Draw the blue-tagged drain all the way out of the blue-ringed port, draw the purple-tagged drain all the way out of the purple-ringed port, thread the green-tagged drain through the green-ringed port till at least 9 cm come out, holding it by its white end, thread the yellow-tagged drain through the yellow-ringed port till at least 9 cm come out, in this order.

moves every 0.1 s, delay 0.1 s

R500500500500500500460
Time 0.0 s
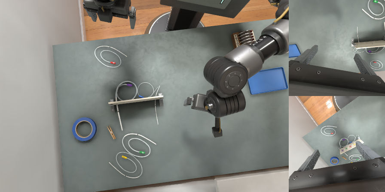C584 R477650325500600500598500480110e463591387 L553686261500600500402500520110e597617309

R502504498500496500460 L501502503500502501500
R505510495499489501460 L503505509499504503500
R511520490498478502460 L507511518498508506500
R518531484496466503460 L511516528497513510500
R523540479496457503460 L513519536496517513500
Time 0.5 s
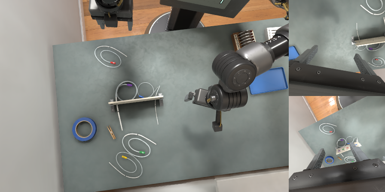C584 R479656322498600498600502501069e461592385 L555689266495600498404496528110e607616306

R525544477496452504470e486516470 L513519540495518515500e575511486
R524546477496451505500e490518464 L513520542496519515500e568515490
R524547476496450506500e493520460 L513521544496519515500e562520493
R524546476497450507500 L513522543496519515500e556524494
R525546476497450508500 L514522543496520515500e552526496
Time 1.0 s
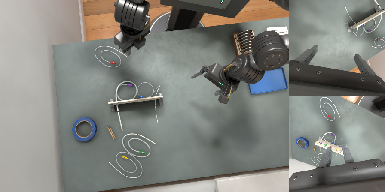C584 R491678311495599489567512573032e455600370 L561699286470595496421477557110e641622299

R525546477497451509500 L514521542497519514500
R525546477498450510500 L514520542497518514500
R524546476498451511500 L511517535497515511500
R524546476498451512500 L507513525498512508500
R524546476499451513500e533517461 L504507514499507505500
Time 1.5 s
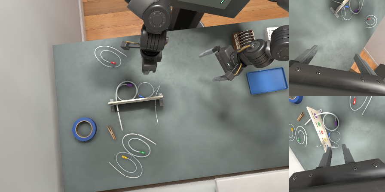C584 R503701299491598480487519597032e463607350 L568708305449586502447467578110e663636298

R524546476499451514500 L502503506
R524545477499453515500
R523543478500455515500
R518536481500463513500e531521474
R513526486500473510500e524515482
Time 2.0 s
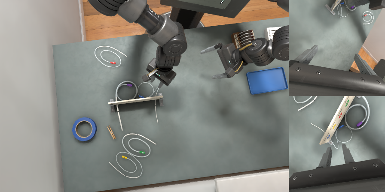C584 R515723288487595472418506557032e479618331 L568709307446584503452466581110e666639298

R507514492499484506500e514508491
R503506497
hold
hold
hold
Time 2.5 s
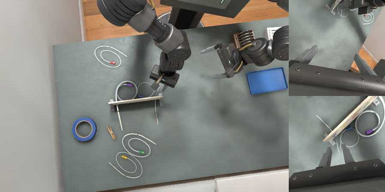C584 R518729285486594468408500540032e486622326 L568709307446584503451466580110e666639298

R499504499500501500494
R498509497
R497517495500502500500e496518489
R497521493500502500500e493525485
R497520494500502500500e494523487
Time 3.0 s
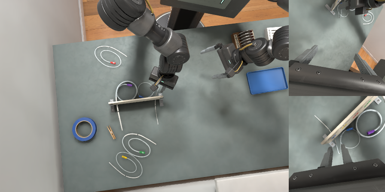C584 R517733283486594469409500541026e485625324 L568709307446584503451466580110e666639298

R497514495500502500500
R499507498
hold
hold
R499500500500500500474
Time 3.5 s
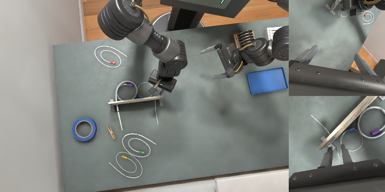C584 R516738282485594469410500543026e484632320 L568709307446584503451466580110e666639297

hold
hold
hold
R500500501
R499500505501499500500
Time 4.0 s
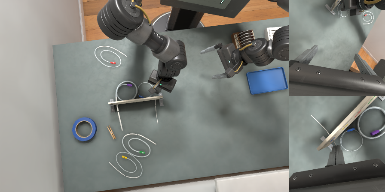C584 R516738282485594469410500543000e484632320 L568709307446584503451466580110e666639297

R498500512502497499500
R497500522503494499500
R496501532504492498500
R497505540505490498500
R499508544506489498500e488498505
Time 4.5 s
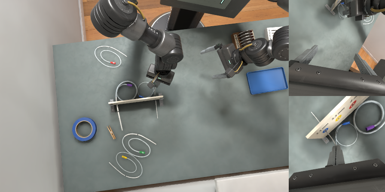C584 R515739292489595472406500535000e479631322 L568709307446584503452466580110e666639297

R503512548507488499500
R505514550507488499500
R506515551507487498500
R505514546506488498500
R503511536505491499500e505507495
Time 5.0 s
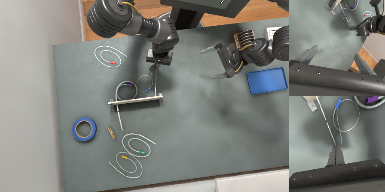C584 R516745315497598481401500515000e476633322 L568709307446584503452466580110e666639298

R503507524504494500536
R502503512
hold
hold
R499500500
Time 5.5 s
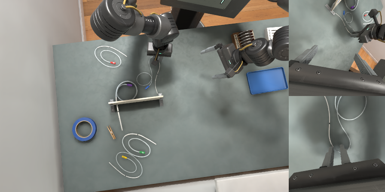C584 R518747324499599485400500508027e478635320 L568709307446584503451466580110e666639298

hold
hold
hold
hold
R498492499
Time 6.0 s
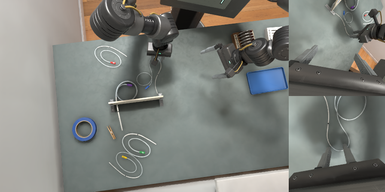C584 R517747324499599485400500508036e478635320 L568709307446584503451466580110e666639298

R496483497
R492470492499499499500
R486463487498498499496
R476467479497497500500e462477531
R467478472496497500500e458490528
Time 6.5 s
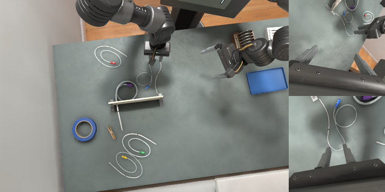C584 R513735320500599483400501506035e470627328 L568709307446584503452466580110e666639298

R460488464495496500500e451505525
R456495461495496500500e446522521
R454499460495496500500
R453499460495496500500e455529519
R453499459494496500500e461529519
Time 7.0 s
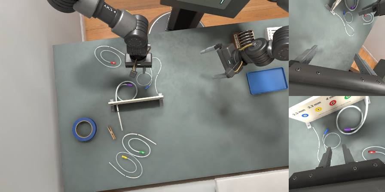C584 R492731302502597476400501499032e446631340 L568709307446584503451466580110e667639298

R454499460494496500500
R455499461495496501500
R459498463495497501500
R468499471496497501500
R479499480497498500500
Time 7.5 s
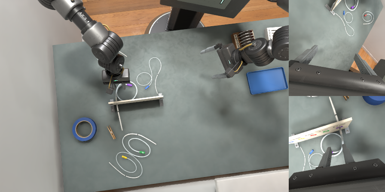C584 R470730283503595468400501493032e432641348 L568709307446584503451466580110e666639298

R490499490498499500500
R497499496
hold
hold
hold
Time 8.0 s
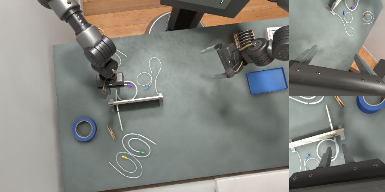C584 R466730280503594466400500491032e430643349 L568709307446584503451466580110e666639298

hold
R501504499500501500494
R501510497500502500500
R502518494499503500500
R502523492499504500500e501520488
R502521493500504500500e501519489
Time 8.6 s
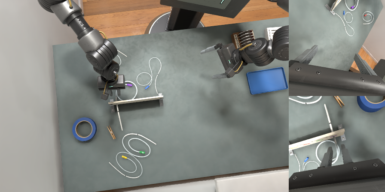C584 R467735278502594466400500494026e430645347 L568709307446584503451466580110e666639298

R501515496500503500500
R501507498
hold
hold
R500500500500500500474
hold
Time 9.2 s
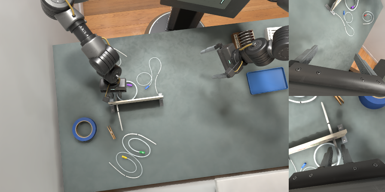C584 R467740276501594466400500498026e431651344 L568709307446584503451466580110e666639298

hold
hold
hold
hold
R500499501500501500500
R500499506501502500500
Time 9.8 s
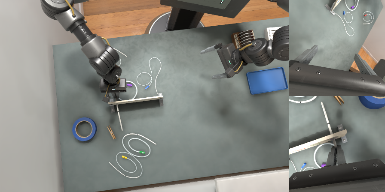C584 R467740276501594466400500498005e431651344 L568709307446584503451466580110e666639298

R501498513501504500500
R502497524503507500500
R504497534504509500500
R510498540506512500500
R517500543506514499500
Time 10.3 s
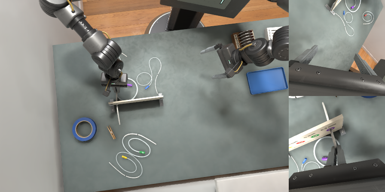C584 R468739285498595469400500506005e430649346 L568709307446584503452466580110e666639298

R526503544507515499500e514489489
R532508544508515499500e519490482
R535513541508515498500e525493476
R534516537507515498500e525500474
R527515528505512498500
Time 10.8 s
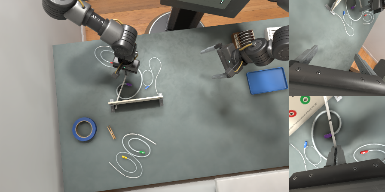C584 R481742306494598480405500531005e436645341 L568709307446584503451466580110e666639298

R519511519504508499531
R509506509
hold
hold
hold
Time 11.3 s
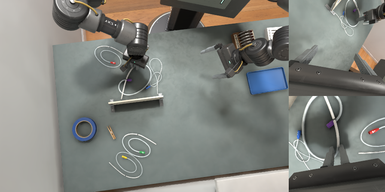C584 R489747314493599486410500543024e443647333 L568709307446584503451466580110e666639297

hold
L500500500
hold
hold
hold
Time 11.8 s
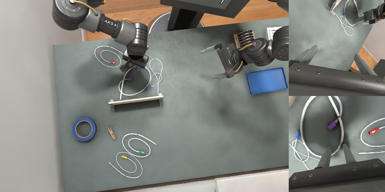C584 R489747314493599486409500542036e443647334 L568709307446584503451466580110e666639297

hold
hold
R500496500e500496500 L500497500e500494501
R500490500e500490500 L500490500e500488501
R501482500e500482500 L500482500e500481501
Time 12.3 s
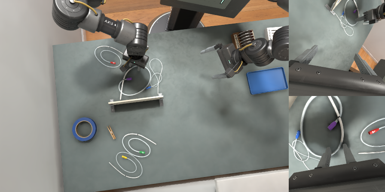C584 R489746314493599486409500542036e443646334 L568709307446584504451466580110e666638298

R501476500e499477501 L500475501e500477501
R500472500e499473502 L500472501e501474502
R500474501e499475502 L500474500e500476501
R500477501e499478501 L500477500e500478500
R500479500e500479500 L500479500e500479500
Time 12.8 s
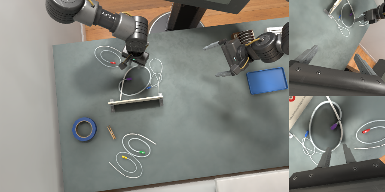C584 R489735314493599486409500542036e443635334 L568698307446584503451466580110e667627298

R500479500e500479500 L500479500e500479500
R500480500e500479500 L500480500e500479500
R500480500e500480500 L500480500e500480499
R500479500e499479500 L500479500e500479499
R500478500e499478500 L500478500e500478499
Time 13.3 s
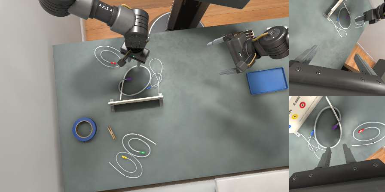C584 R489724314493599486409500542036e443625334 L568687307446584503451466580110e667617298

R500481500e500479499 L500480500e499479499
R500487500e500485498 L500487501e499484498
Re500493498
R500499500
L500500499
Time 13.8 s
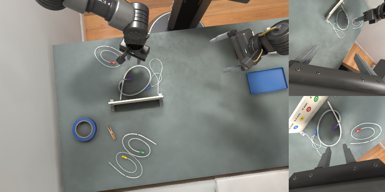C584 R489716314493599486409500542036e443617334 L568679307446584503452466581110e666608298

hold
hold
hold
B502500507
B508500522
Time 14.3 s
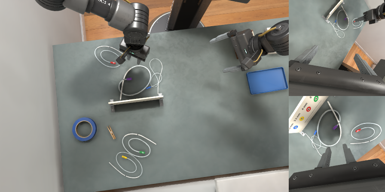C584 R489717314493599486409500542036e443617334 L568680307446584503452466580110e666608298

R501500499 L501500499 B514500540
R502500497 B518501553
L503501498 B520501557
B518501551
B513501538
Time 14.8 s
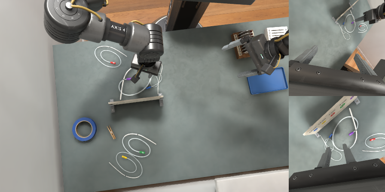C584 R503717295496599486404500528036e454617308 L582680300446584495440466572110e681608306

B507500520
hold
R498500502 L497499501
hold
R500500500
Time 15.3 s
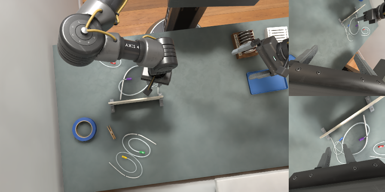C584 R511716288497599485402500521036e461617296 L589679298447584491435466568110e687608311

hold
hold
hold
R497501492500506499483
R495502481501513498500
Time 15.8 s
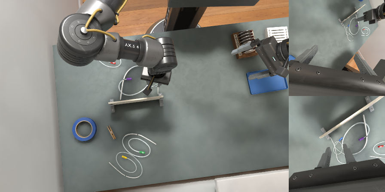C584 R511717288497599485402500521036e461617296 L589679298447584491435466568110e687608311

R492503466502525496500
R488504453502534495500
R485505444502541495500
R484506441502543495500e504512494
R485510440502545495500e511515490
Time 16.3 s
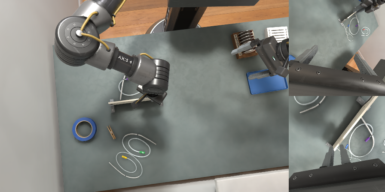C584 R506718270497599490421504562019e458621297 L589679298447584491435466568110e687608311

R486516443502544496500e516520487
R488527449503545496500e520530484
R489537454503545497500e526537482
R490544460502543498500
R491544464502540499500
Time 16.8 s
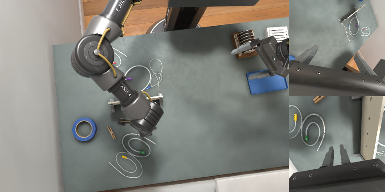C584 R499728243499600497487503599019e466633290 L589679298447584491435466568110e687608311

R494535472501532499500
R497524481501522500500
R499512491500511500500
hold
hold
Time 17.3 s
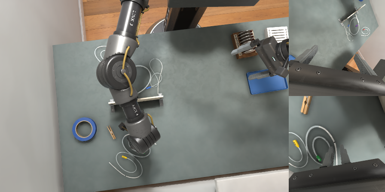C584 R496744231500600501534499594019e479649285 L589680298447584491435466568110e687608311

hold
hold
R501504499500501500500
R501508499
R500513500500502500500
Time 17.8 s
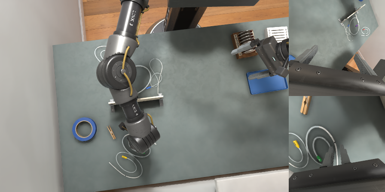C584 R496744230500600500535500594019e479649285 L589679298447584491435466568110e687608311

R500515500500502500500
R500513500
R500508500
hold
hold
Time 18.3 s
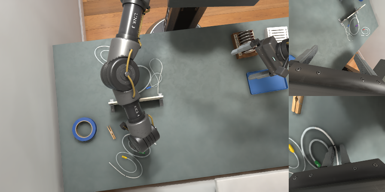C584 R496750230500600500537500593019e481654284 L589679298447584491435466568110e687608311

R500501500500500500481
hold
hold
hold
hold
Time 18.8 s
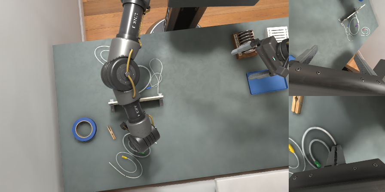C584 R496750230500600500537500593004e481654284 L589679298447584491435466568110e687608311

hold
R501498501
R502493501
R504484502500501500500
R506473504500502500500
R511466507500503500500
R517463511500505500500
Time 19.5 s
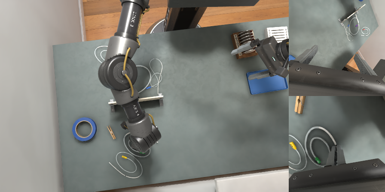C584 R497744231500600500539500592004e479650285 L589680298447584492435466568110e687608311

R525468515500507500500e496475502
R532475519500508500500e499481501
R539484524501509500500e506487499
R545492527500510500500e510490498
R547498529500509500500e514493497
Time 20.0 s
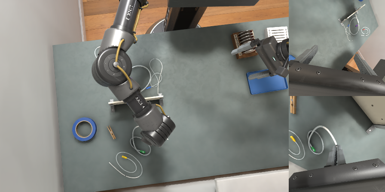C584 R511730239500600499549501587004e477640285 L589679298447584491435466568110e687608311

R548499529500509499500e520495496
R548498529500509499500e522493496
R547498530500510499500e524495496
R541499533500510500500e520498497
R534499537500510500500e518494498
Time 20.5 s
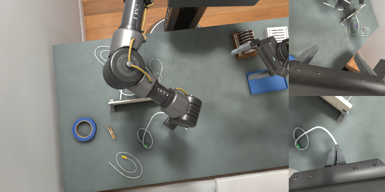C584 R534729253500600498563501578004e487636283 L589680298447584491435466568110e687608311

R524499543501509500500e510494499
R513499548501509499500e501497500
R502500551500510499500e492501501
R492500552500510500500e486501501
R483500550500510500500e482501502
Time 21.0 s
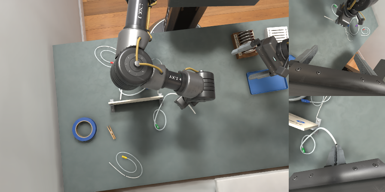C584 R545729275500600498575501566004e490635283 L589679298447584492435466568110e687608311

R476500547501509500500e478501503
R468500541501509500500e477494506
R462500534500510500500e473487508
R455500525500510500500e462490511
R451500515501510500500e451496515
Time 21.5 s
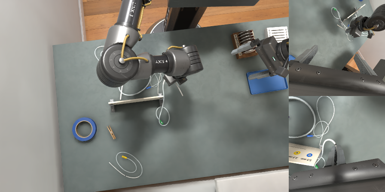C584 R533729296500600497585501553004e480633285 L589680298447584492435466568110e687608311

R448500507501510500500
R445500501500510500500
R444500497499509500500
R443500496500509500500
R444501497500509500500
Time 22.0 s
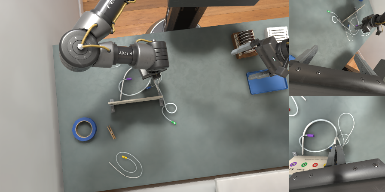C584 R507729300501600498592500538004e452633297 L589680298447584491435466568110e687608311

R445503497500510500500e450504544
R450505497500509500500
R458507497499508500500
R469508497499506501500
R479508498500504501500
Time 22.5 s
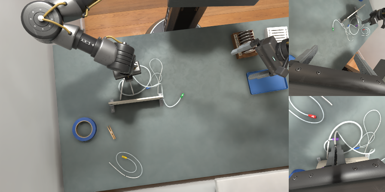C584 R481731299501600497597499523004e429636318 L589679298447584491435466568110e687608311

R489505499
hold
hold
R500500501
hold
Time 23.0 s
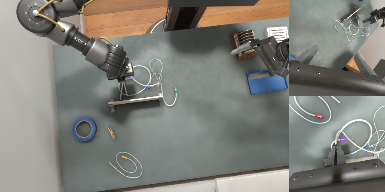C584 R475733298500600497598500520004e425638322 L589679298447584491435466568110e687608311

R500500500
R500500498500502500500
R500499495500503500500
R500499493500504501500
R500499492500504501500
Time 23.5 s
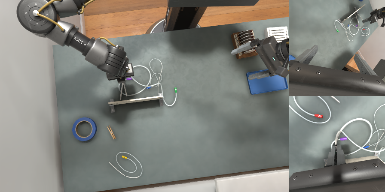C584 R475733298500600497598500518004e425638322 L589679298447584491435466568110e687608311

R500500493
R500500495
R500500497
hold
hold
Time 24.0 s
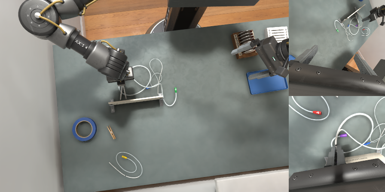C584 R475733295499600497599501514004e427638320 L589679298447584491435466568110e687608311

hold
R500501499
R500501497
R500501495
R501501494
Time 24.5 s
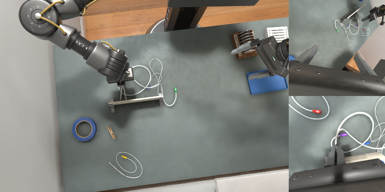C584 R475733294499600497599501514004e427638320 L589679298447584491435466568110e687608311

R502502494
R503502493
R502501492
R502501492
R501501495
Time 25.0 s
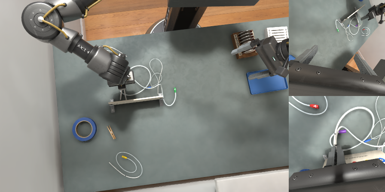C584 R476734290499600497599501514004e429638318 L589679298447584491435466568110e687608311

hold
hold
hold
hold
hold
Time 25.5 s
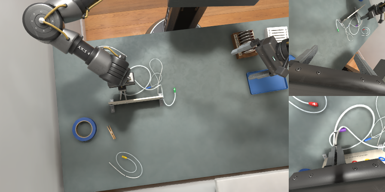C584 R476734289499600497599501514004e429638317 L589679298447584491435466568110e687608311

hold
hold
hold
hold
hold
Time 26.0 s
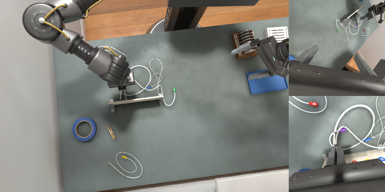C584 R476734289499600497599501514004e429638317 L589679298447584491435466568110e687608311

hold
hold
hold
hold
hold
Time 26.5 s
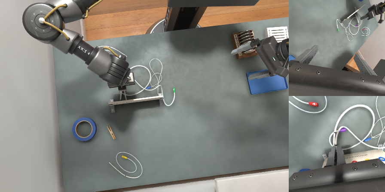C584 R476734289499600497599501514004e429638317 L589679298447584491435466568110e687608311

hold
hold
hold
hold
hold
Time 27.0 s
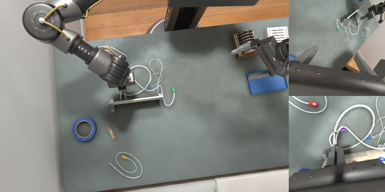C584 R476734289499600497599501514004e429638317 L589679298447584491435466568110e687608311

hold
hold
hold
hold
hold
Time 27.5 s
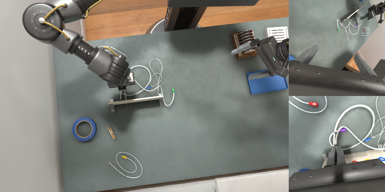C584 R476734289499600497599501514004e429638317 L589679298447584491435466568110e687608311

hold
hold
hold
hold
hold
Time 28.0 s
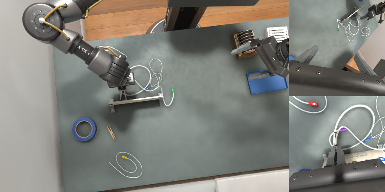C584 R476734289499600497599501514004e429638317 L589679298447584491435466568110e687608311

hold
hold
hold
R501500496499501500500
R502501490498501500500
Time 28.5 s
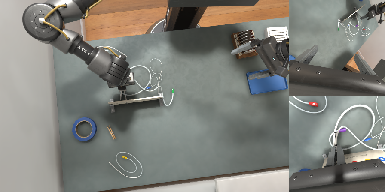C584 R476734289499600497599501514004e429638317 L589679298447584491435466568110e687608311

R503502483497501500500
R504504477496500499500
R505504473495500499500
R505504473495501499500
R504502479496501499500
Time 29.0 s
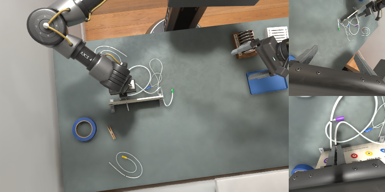C584 R478736279500600491599501513004e431639314 L589679298447584491435466568110e687608311

R502502487497501499540
R501500493
hold
hold
hold
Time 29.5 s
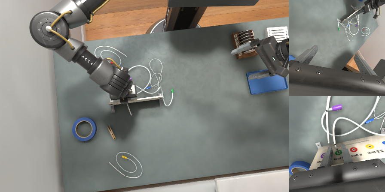C584 R479736274501599488599500512034e433641313 L589679298447584491435466568110e687608311

hold
hold
hold
R499503504498502500500
R499506509495505500500
R498510516490509500500
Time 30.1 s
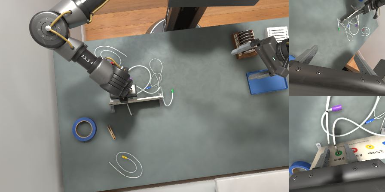C584 R479737275501599486599501510044e432641313 L589680298447584491435466568110e687608311

R497513521487512499490
R498514524485514499500
R499513524485515500500
R501510518488512501500e501513499
R501506511491508501466e503507495
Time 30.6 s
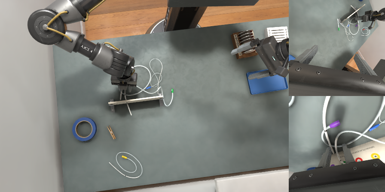C584 R478743285496593465599500488034e427648320 L589679298447584491435466568110e687608311

R501503505495504500500
hold
R500500501
hold
R500499497503498500500
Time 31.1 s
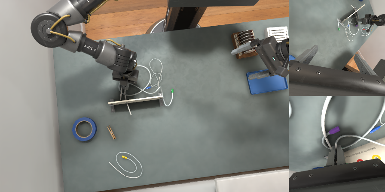C584 R478744287493591459599500483004e428650319 L589679298447584491435466568110e687608311

R501497493506495500500
R502495486510490500500
R502493481514487499500
R502492478517485499500
R502492478516485500500
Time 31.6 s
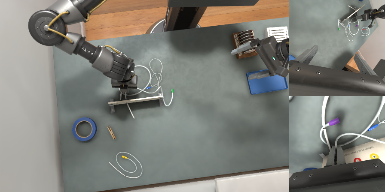C584 R478742281499596474600501497004e428647318 L589679298447584491435466568110e687608311

R501494482513488501500
R501496488509492501536
hold
R500499499501499500500
hold
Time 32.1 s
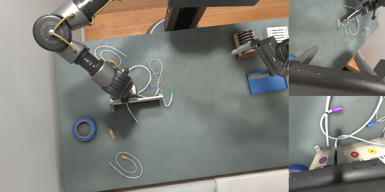C584 R479740275501599490599500513004e434643312 L589680298447584491435466568110e687608311

hold
hold
hold
R500500500
hold
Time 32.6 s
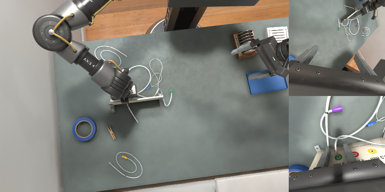C584 R479740275501599490599500513040e434643312 L589679298447584491435466568110e687608311

hold
hold
hold
hold
hold
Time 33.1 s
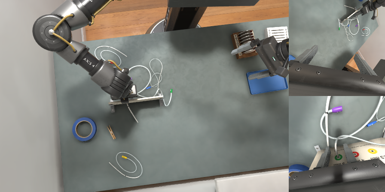C584 R479740275501599490599500513040e434643312 L589679298447584491435466568110e687608311

hold
hold
hold
hold
hold
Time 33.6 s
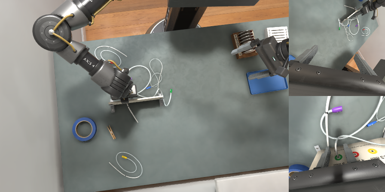C584 R479740275501599490599500513040e434643312 L589679298447584491435466568110e687608311

hold
hold
hold
hold
hold
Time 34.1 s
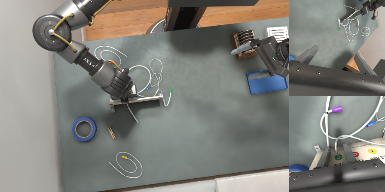C584 R479740275501599490599500513040e434643312 L589679298447584491435466568110e687608311

hold
hold
hold
hold
hold
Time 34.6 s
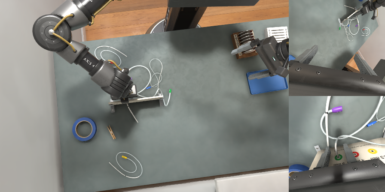C584 R479740275501599490599500513040e434643312 L589679298447584491435466568110e687608311

hold
hold
hold
hold
hold
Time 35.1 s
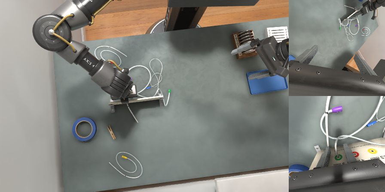C584 R479740275501599490599500513040e434643312 L589679298447584491435466568110e687608311

hold
hold
hold
hold
hold
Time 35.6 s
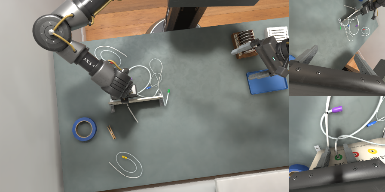C584 R479740275501599490599500513040e434643312 L589679298447584491435466568110e687608311

hold
hold
hold
hold
hold
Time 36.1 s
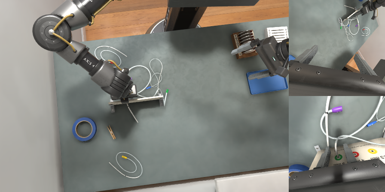C584 R479740275501599490599500513040e434643312 L589679298447584491435466568110e687608311

hold
hold
hold
hold
hold
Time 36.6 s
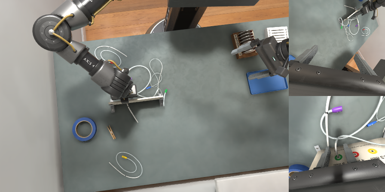C584 R479740275501599490599500513040e434643312 L589679298447584491435466568110e687608311

hold
hold
hold
hold
hold
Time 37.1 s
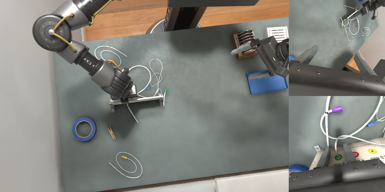C584 R479740275501599490599500513040e434643312 L589679298447584491435466568110e687608311

R500493501
R500485502
R499472504
R499462505e494477509
R497458502501497500500e497474508
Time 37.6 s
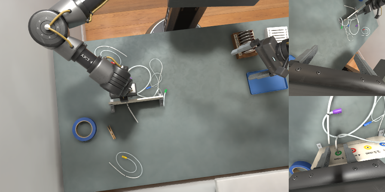C584 R479733276501599490599500513040e432640313 L589680298447584491435466568110e687608311

R494461496502493500482e498477507
R488472483503485501500e500483503
R481483470504478502500e508488494
R475493461505472503500e516491485
R475498458505470502500
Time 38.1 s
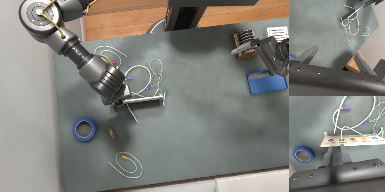C584 R473718269502600494594500535022e432630315 L589679298447584491435466568110e687608311

R480499465504475502500
R486500477503483502500
R492500488
R497500496500497500500
hold
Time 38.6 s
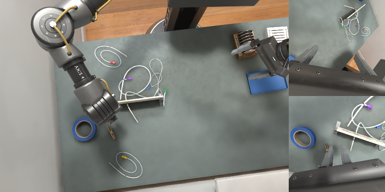C584 R465718256500600501578499562022e440628308 L589679298447584491435466568110e687608311

hold
hold
B503500504
B510500517
R501500499 B519501536
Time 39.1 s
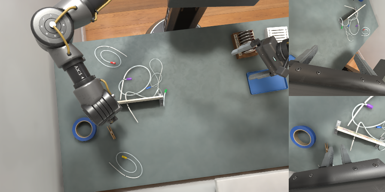C584 R466718255501600500578499563022e440628307 L590679298447584491434466567110e687608311

R503501496 L502501497 B527501552
B533502561
B535502565
L501500501 B534502563
R500499502 B530502554
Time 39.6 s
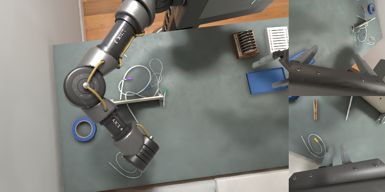C584 R499718220500600500563499578022e461628270 L612680287450584481422466552110e702608320

R499499502 B522501541
B512501522
R497499502
R496498503 L496498502
hold
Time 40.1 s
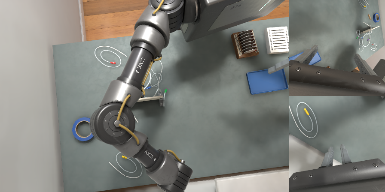C584 R518718206500600501555499584022e479628247 L623680285452584475417466544110e712608328

R499500500
L502501499
hold
hold
hold
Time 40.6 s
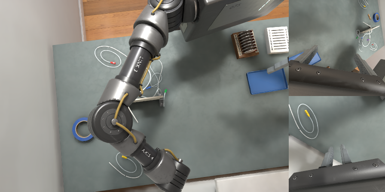C584 R517718206500600500555499584022e477628248 L623680285452584476417466544110e711608327

hold
R501500500
hold
R497502498500500500497 B500500500
R490505495
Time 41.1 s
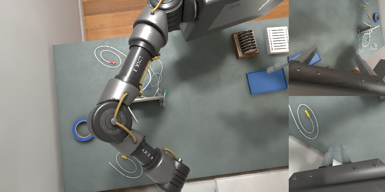C584 R517718206500600500555499584022e477628248 L622680285452584476417466544110e711608327

R479512489
R467519482
R458525477
R454528474
R452528473
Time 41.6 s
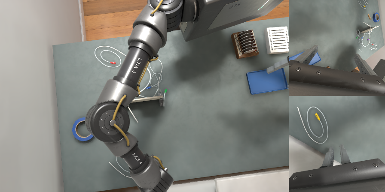C584 R503726199501600501555499583019e475633248 L622679285452584475417466544110e711608327

R452528473
R453527474e512533494
R455527475499501501500e520536490
R461524479
R472517484
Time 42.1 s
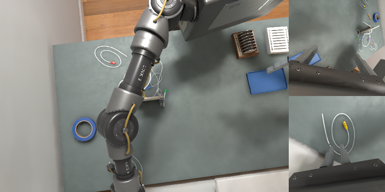C584 R480740186500600501556499583019e480647245 L622680285452584475417466544110e711608327

R484509490
R494503495
hold
hold
hold
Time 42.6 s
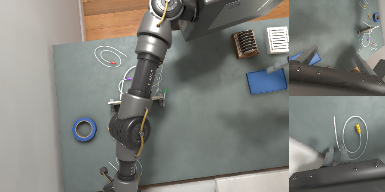C584 R474743183500600500556500583019e489656242 L622679285452584475417466544110e711608327

R500504500
R500508500
R500514500
R500516500
R500513500
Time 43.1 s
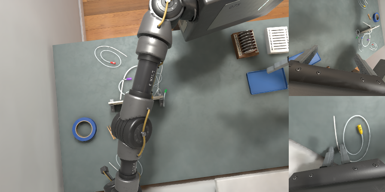C584 R474747183500600500556500583019e490658242 L622679285452584475417466544110e711608327

R500507499
R500503500
R500501500
hold
R500501500500499500481
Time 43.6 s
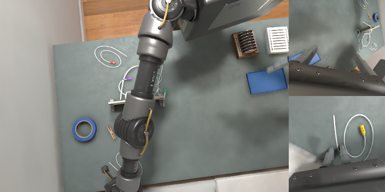C584 R474750183500600500556500583019e492662242 L622679285452584475417466544110e711608327

hold
hold
hold
hold
hold
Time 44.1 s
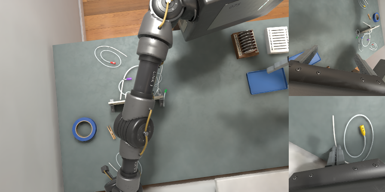C584 R474750183500600500555500583002e492661242 L622679285452584475417466544110e711608327

R500500500
R501496501
R502489502
R505477503500499500500
R508465504500496500500
R512455507500493500500
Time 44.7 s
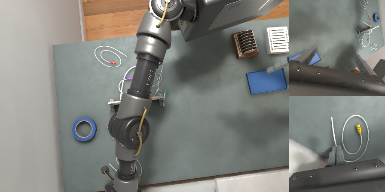C584 R475744183500600500554500584002e488656243 L622680285452584476417466544110e711608327

R515451509500490500500
R521454512500487500500
R528463515501485499500
R536475519501485500500e488474508
R544485523501485500500
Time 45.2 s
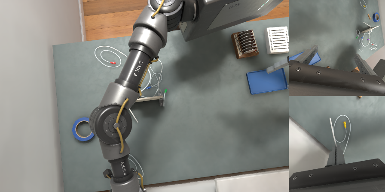C584 R486723189500600499536501593002e477638247 L622679285452584476417466544110e711608327

R549493526501484500500
R552497527501484499500
R553499529501484499500
R554500529500484499500e511494496
R554500528500484500500
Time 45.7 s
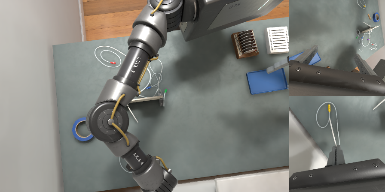C584 R510720201500600500510500600002e475632248 L622680285452584476417466544110e711608327

R554499528500485500500
R554499528501485500500
R553500528501484500500
R552500528501484499500
R552499528500485499500e534494492
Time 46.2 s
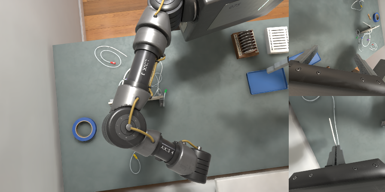C584 R537720215499600499483500598002e486630244 L622679285452584476417466544110e711608327

R553499528500485500500
R553499528500484500500
R553500528501484500500
R551500527501485500500
R545499524500487500500
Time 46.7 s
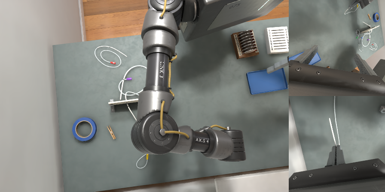C584 R563720229499600500457500590002e506629240 L622679285452584475417466544110e711608327

R538499520500489499500
R527499514500492499500
R517500509500495499500
R508500505500497500500
hold
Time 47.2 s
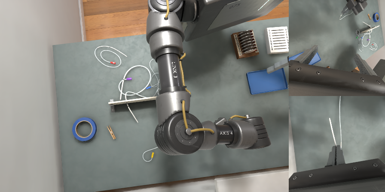C584 R578720236500600500444500583002e521629240 L622679285452584475417466544110e711608327

hold
hold
hold
hold
hold
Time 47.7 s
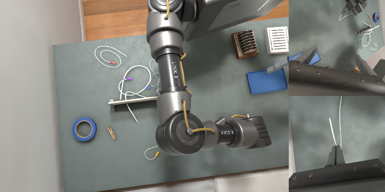C584 R578720237500600500443500582002e522629240 L622679285452584476417466544110e711608327

hold
hold
hold
hold
hold
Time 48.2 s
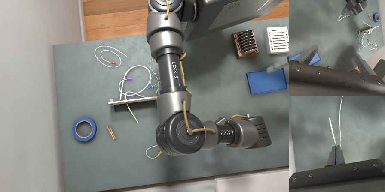C584 R578720237500600500444500583002e522629240 L622679285452584476417466544110e711608327

hold
hold
hold
hold
hold
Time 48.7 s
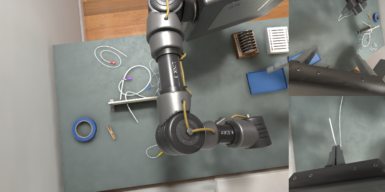C584 R578720237500600500444500583002e522629240 L622679285452584476417466544110e711608327

B494500496
B481500489
B466501481
R498497504 B454501474
R497497504e499497500 B447501471
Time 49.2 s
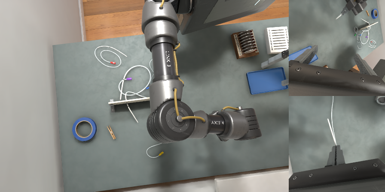C584 R570720246499600500447499585002e515629249 L616680291451584478419465548110e707609330

Re499497500 B445501470
B449501471
B458501475
B471501483
R501501498 B486500493
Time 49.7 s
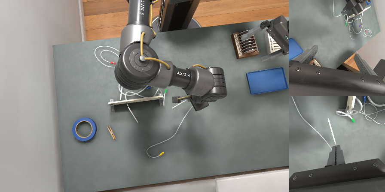C584 R549719273500600499456501590002e495628282 L599679315449584483425466556110e695608342

hold
hold
hold
hold
hold
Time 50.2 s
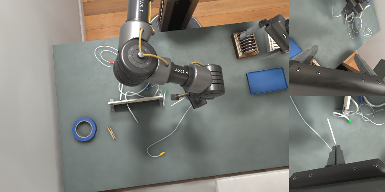C584 R548720274500600500457500590002e493628286 L599680315449584483425466556110e693608344

hold
hold
hold
hold
hold
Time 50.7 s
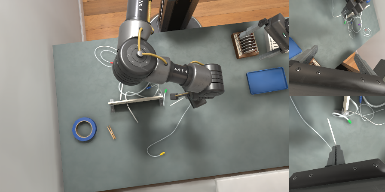C584 R548720274500600500457500590002e493628286 L599680315449584483425466556110e693608344

R499499505500498500500
R500500511499495499500e499492502
R499500521499491499500e498487503
R498500530499488499500e497488503
R495499538498484498500
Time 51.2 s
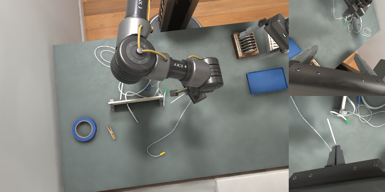C584 R548720280501600498449502586002e493626287 L599680315449584483425466556110e693608344

R491500543497481498500
R484500543497479497500
R476500538498479498500
R467500530498479498500
R459500523497479499500
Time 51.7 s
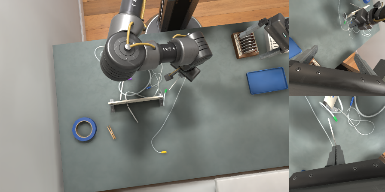C584 R541720300506600494424508564002e486624288 L599679316449584483425466557110e693608344

R454500513496479499500
R453500505496479499500e442505518
R452503498496479499500e437510524
R453507494496479499500e434515530
R455514493495479500500
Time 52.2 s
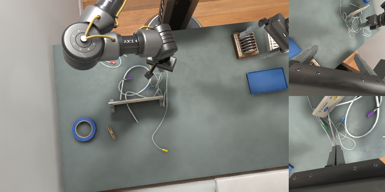C584 R518720304511599490406513532002e460626296 L599679316449584483425466557110e693608344

R460520493495479500500
R467523494495482500500
R474523494496485500500
R482518496497489500500
R489512498498493500500
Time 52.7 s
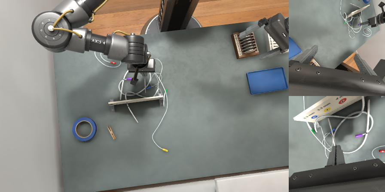C584 R501730301515598487401515501002e435639311 L599679316449584483425466557110e693608344

R494506499
hold
hold
R501500500500499500500
hold
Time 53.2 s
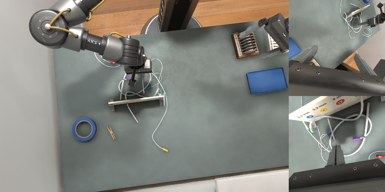C584 R498733300515598486401515497002e432642315 L599679316449584483425466556110e693608344

hold
hold
hold
R501500498
R502501496
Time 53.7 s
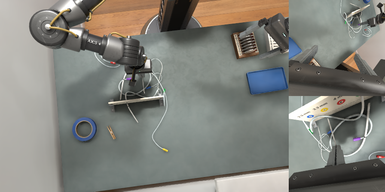C584 R499733300515598487401515496002e432642314 L599679316449584483425466557110e693608344

R503502493
R504503492
R503502493
R501501496
R500500498
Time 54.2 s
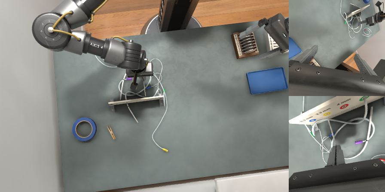C584 R500734297515598487401515496002e434642313 L599680315449584483425466556110e693608344

hold
hold
R500501498
R500502496
R500502495
R501501495
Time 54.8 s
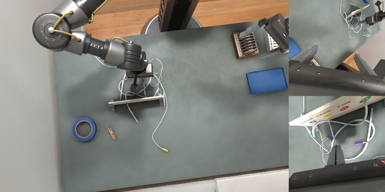C584 R500734296515598487401515496002e434643312 L599679316449584483425466557110e693608344

R501501494
R501501492
R502501491
R502501492
R501501495
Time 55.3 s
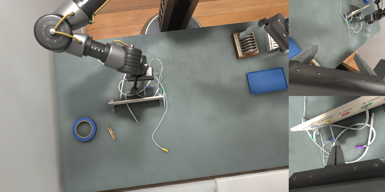C584 R500735293515598487401515496002e435643311 L599679316449584483425466557110e693608344

R500500498
hold
hold
R501500496
R501500492
R502501484500499502500
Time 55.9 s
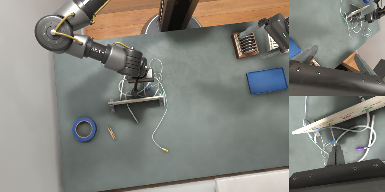C584 R501735291515598487401515496002e435643311 L599679316449584483425466557110e693608344

R502501479
R503502475500498503500
R502502475499498503500
R502501480
R501500487500499501532
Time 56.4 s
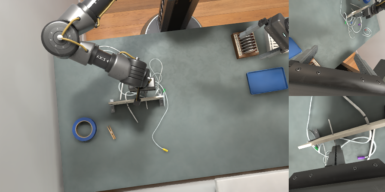C584 R502736281512598487401511493002e440643306 L599680315449584483425466556110e693608344

R500500494
R500500498
hold
hold
hold
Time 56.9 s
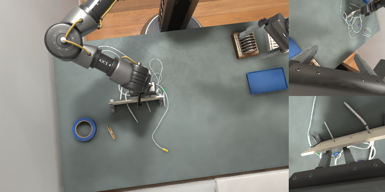C584 R502736277511599487401510493034e442643305 L599679316449584483425466557110e693608344

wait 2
R499503503497504501494
R498507507495509502500
R497512514491517504500
R497516518488523506500
R499517520487526508500e542509472
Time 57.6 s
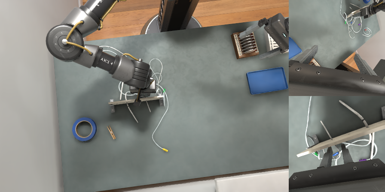C584 R501739280506598480400507504028e443644304 L599679316449584483425466557110e693608344

R502516519487525508500
R504511514489520507500e567505466
R503507509492514505472e559499474
R501503504496508503500e537496486
Re516497494
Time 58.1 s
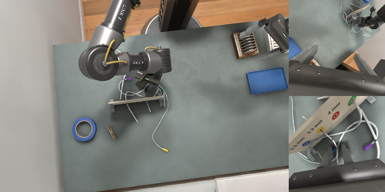C584 R502745288485592463408501539028e468648290 L599680315449584483425466556110e693608344

hold
hold
hold
hold
R500498498502497500500
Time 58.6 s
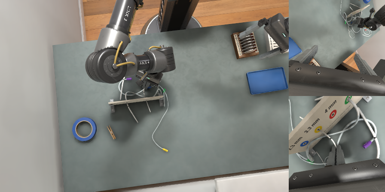C584 R502746288483591462409500542002e472647289 L599679315449584483425466557110e693608344

R500495497504493499500
R500491494507488498500
R501489491510483497500
R501488488512479497500
R500489487513478497500
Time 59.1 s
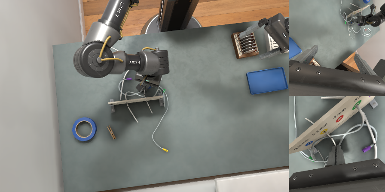C584 R502743286490594469404498527002e460644293 L599679316449584483425466557110e693608344

R500492486513478498500
R500494485512479499500
R500497487509484499500
R500498491506489499522
R499499496
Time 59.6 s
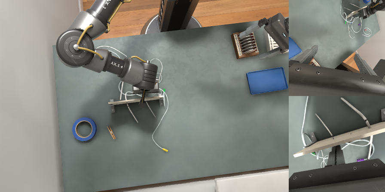C584 R502739279501599487400500493002e450641299 L599679316449584483425466556110e693608344

R499499499501498500500
hold
hold
hold
hold
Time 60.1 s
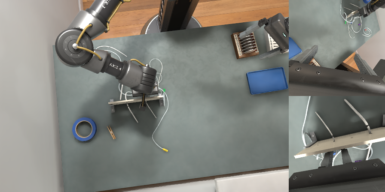C584 R502739278502599490401500488024e450640300 L599679316449584483425466557110e693608344

hold
R500492502e501491500
R499482505500500500526
R496469512
R491460520
R484456527
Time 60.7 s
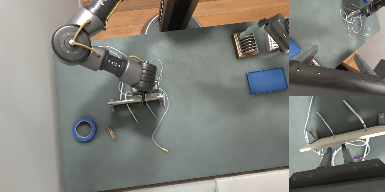C584 R501733280501599490401500488036e448635301 L599680315449584483425466557110e693608343

R479459531
R480469527
R485479520
R492489510
hold
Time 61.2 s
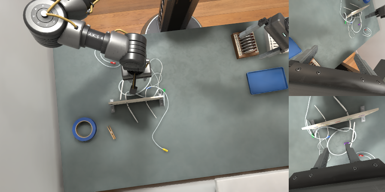C584 R493715293502599489401500488050e436627312 L599679316449584483425466557110e693608343

hold
hold
hold
hold
hold
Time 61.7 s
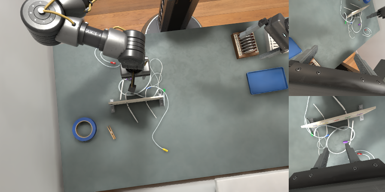C584 R492714293502599490401500488050e436626313 L599679316449584483425466556110e693608343

hold
hold
hold
hold
hold
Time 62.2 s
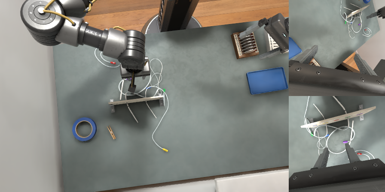C584 R492714293501599490401500488050e436626313 L599679316449584483425466557110e693608343

done
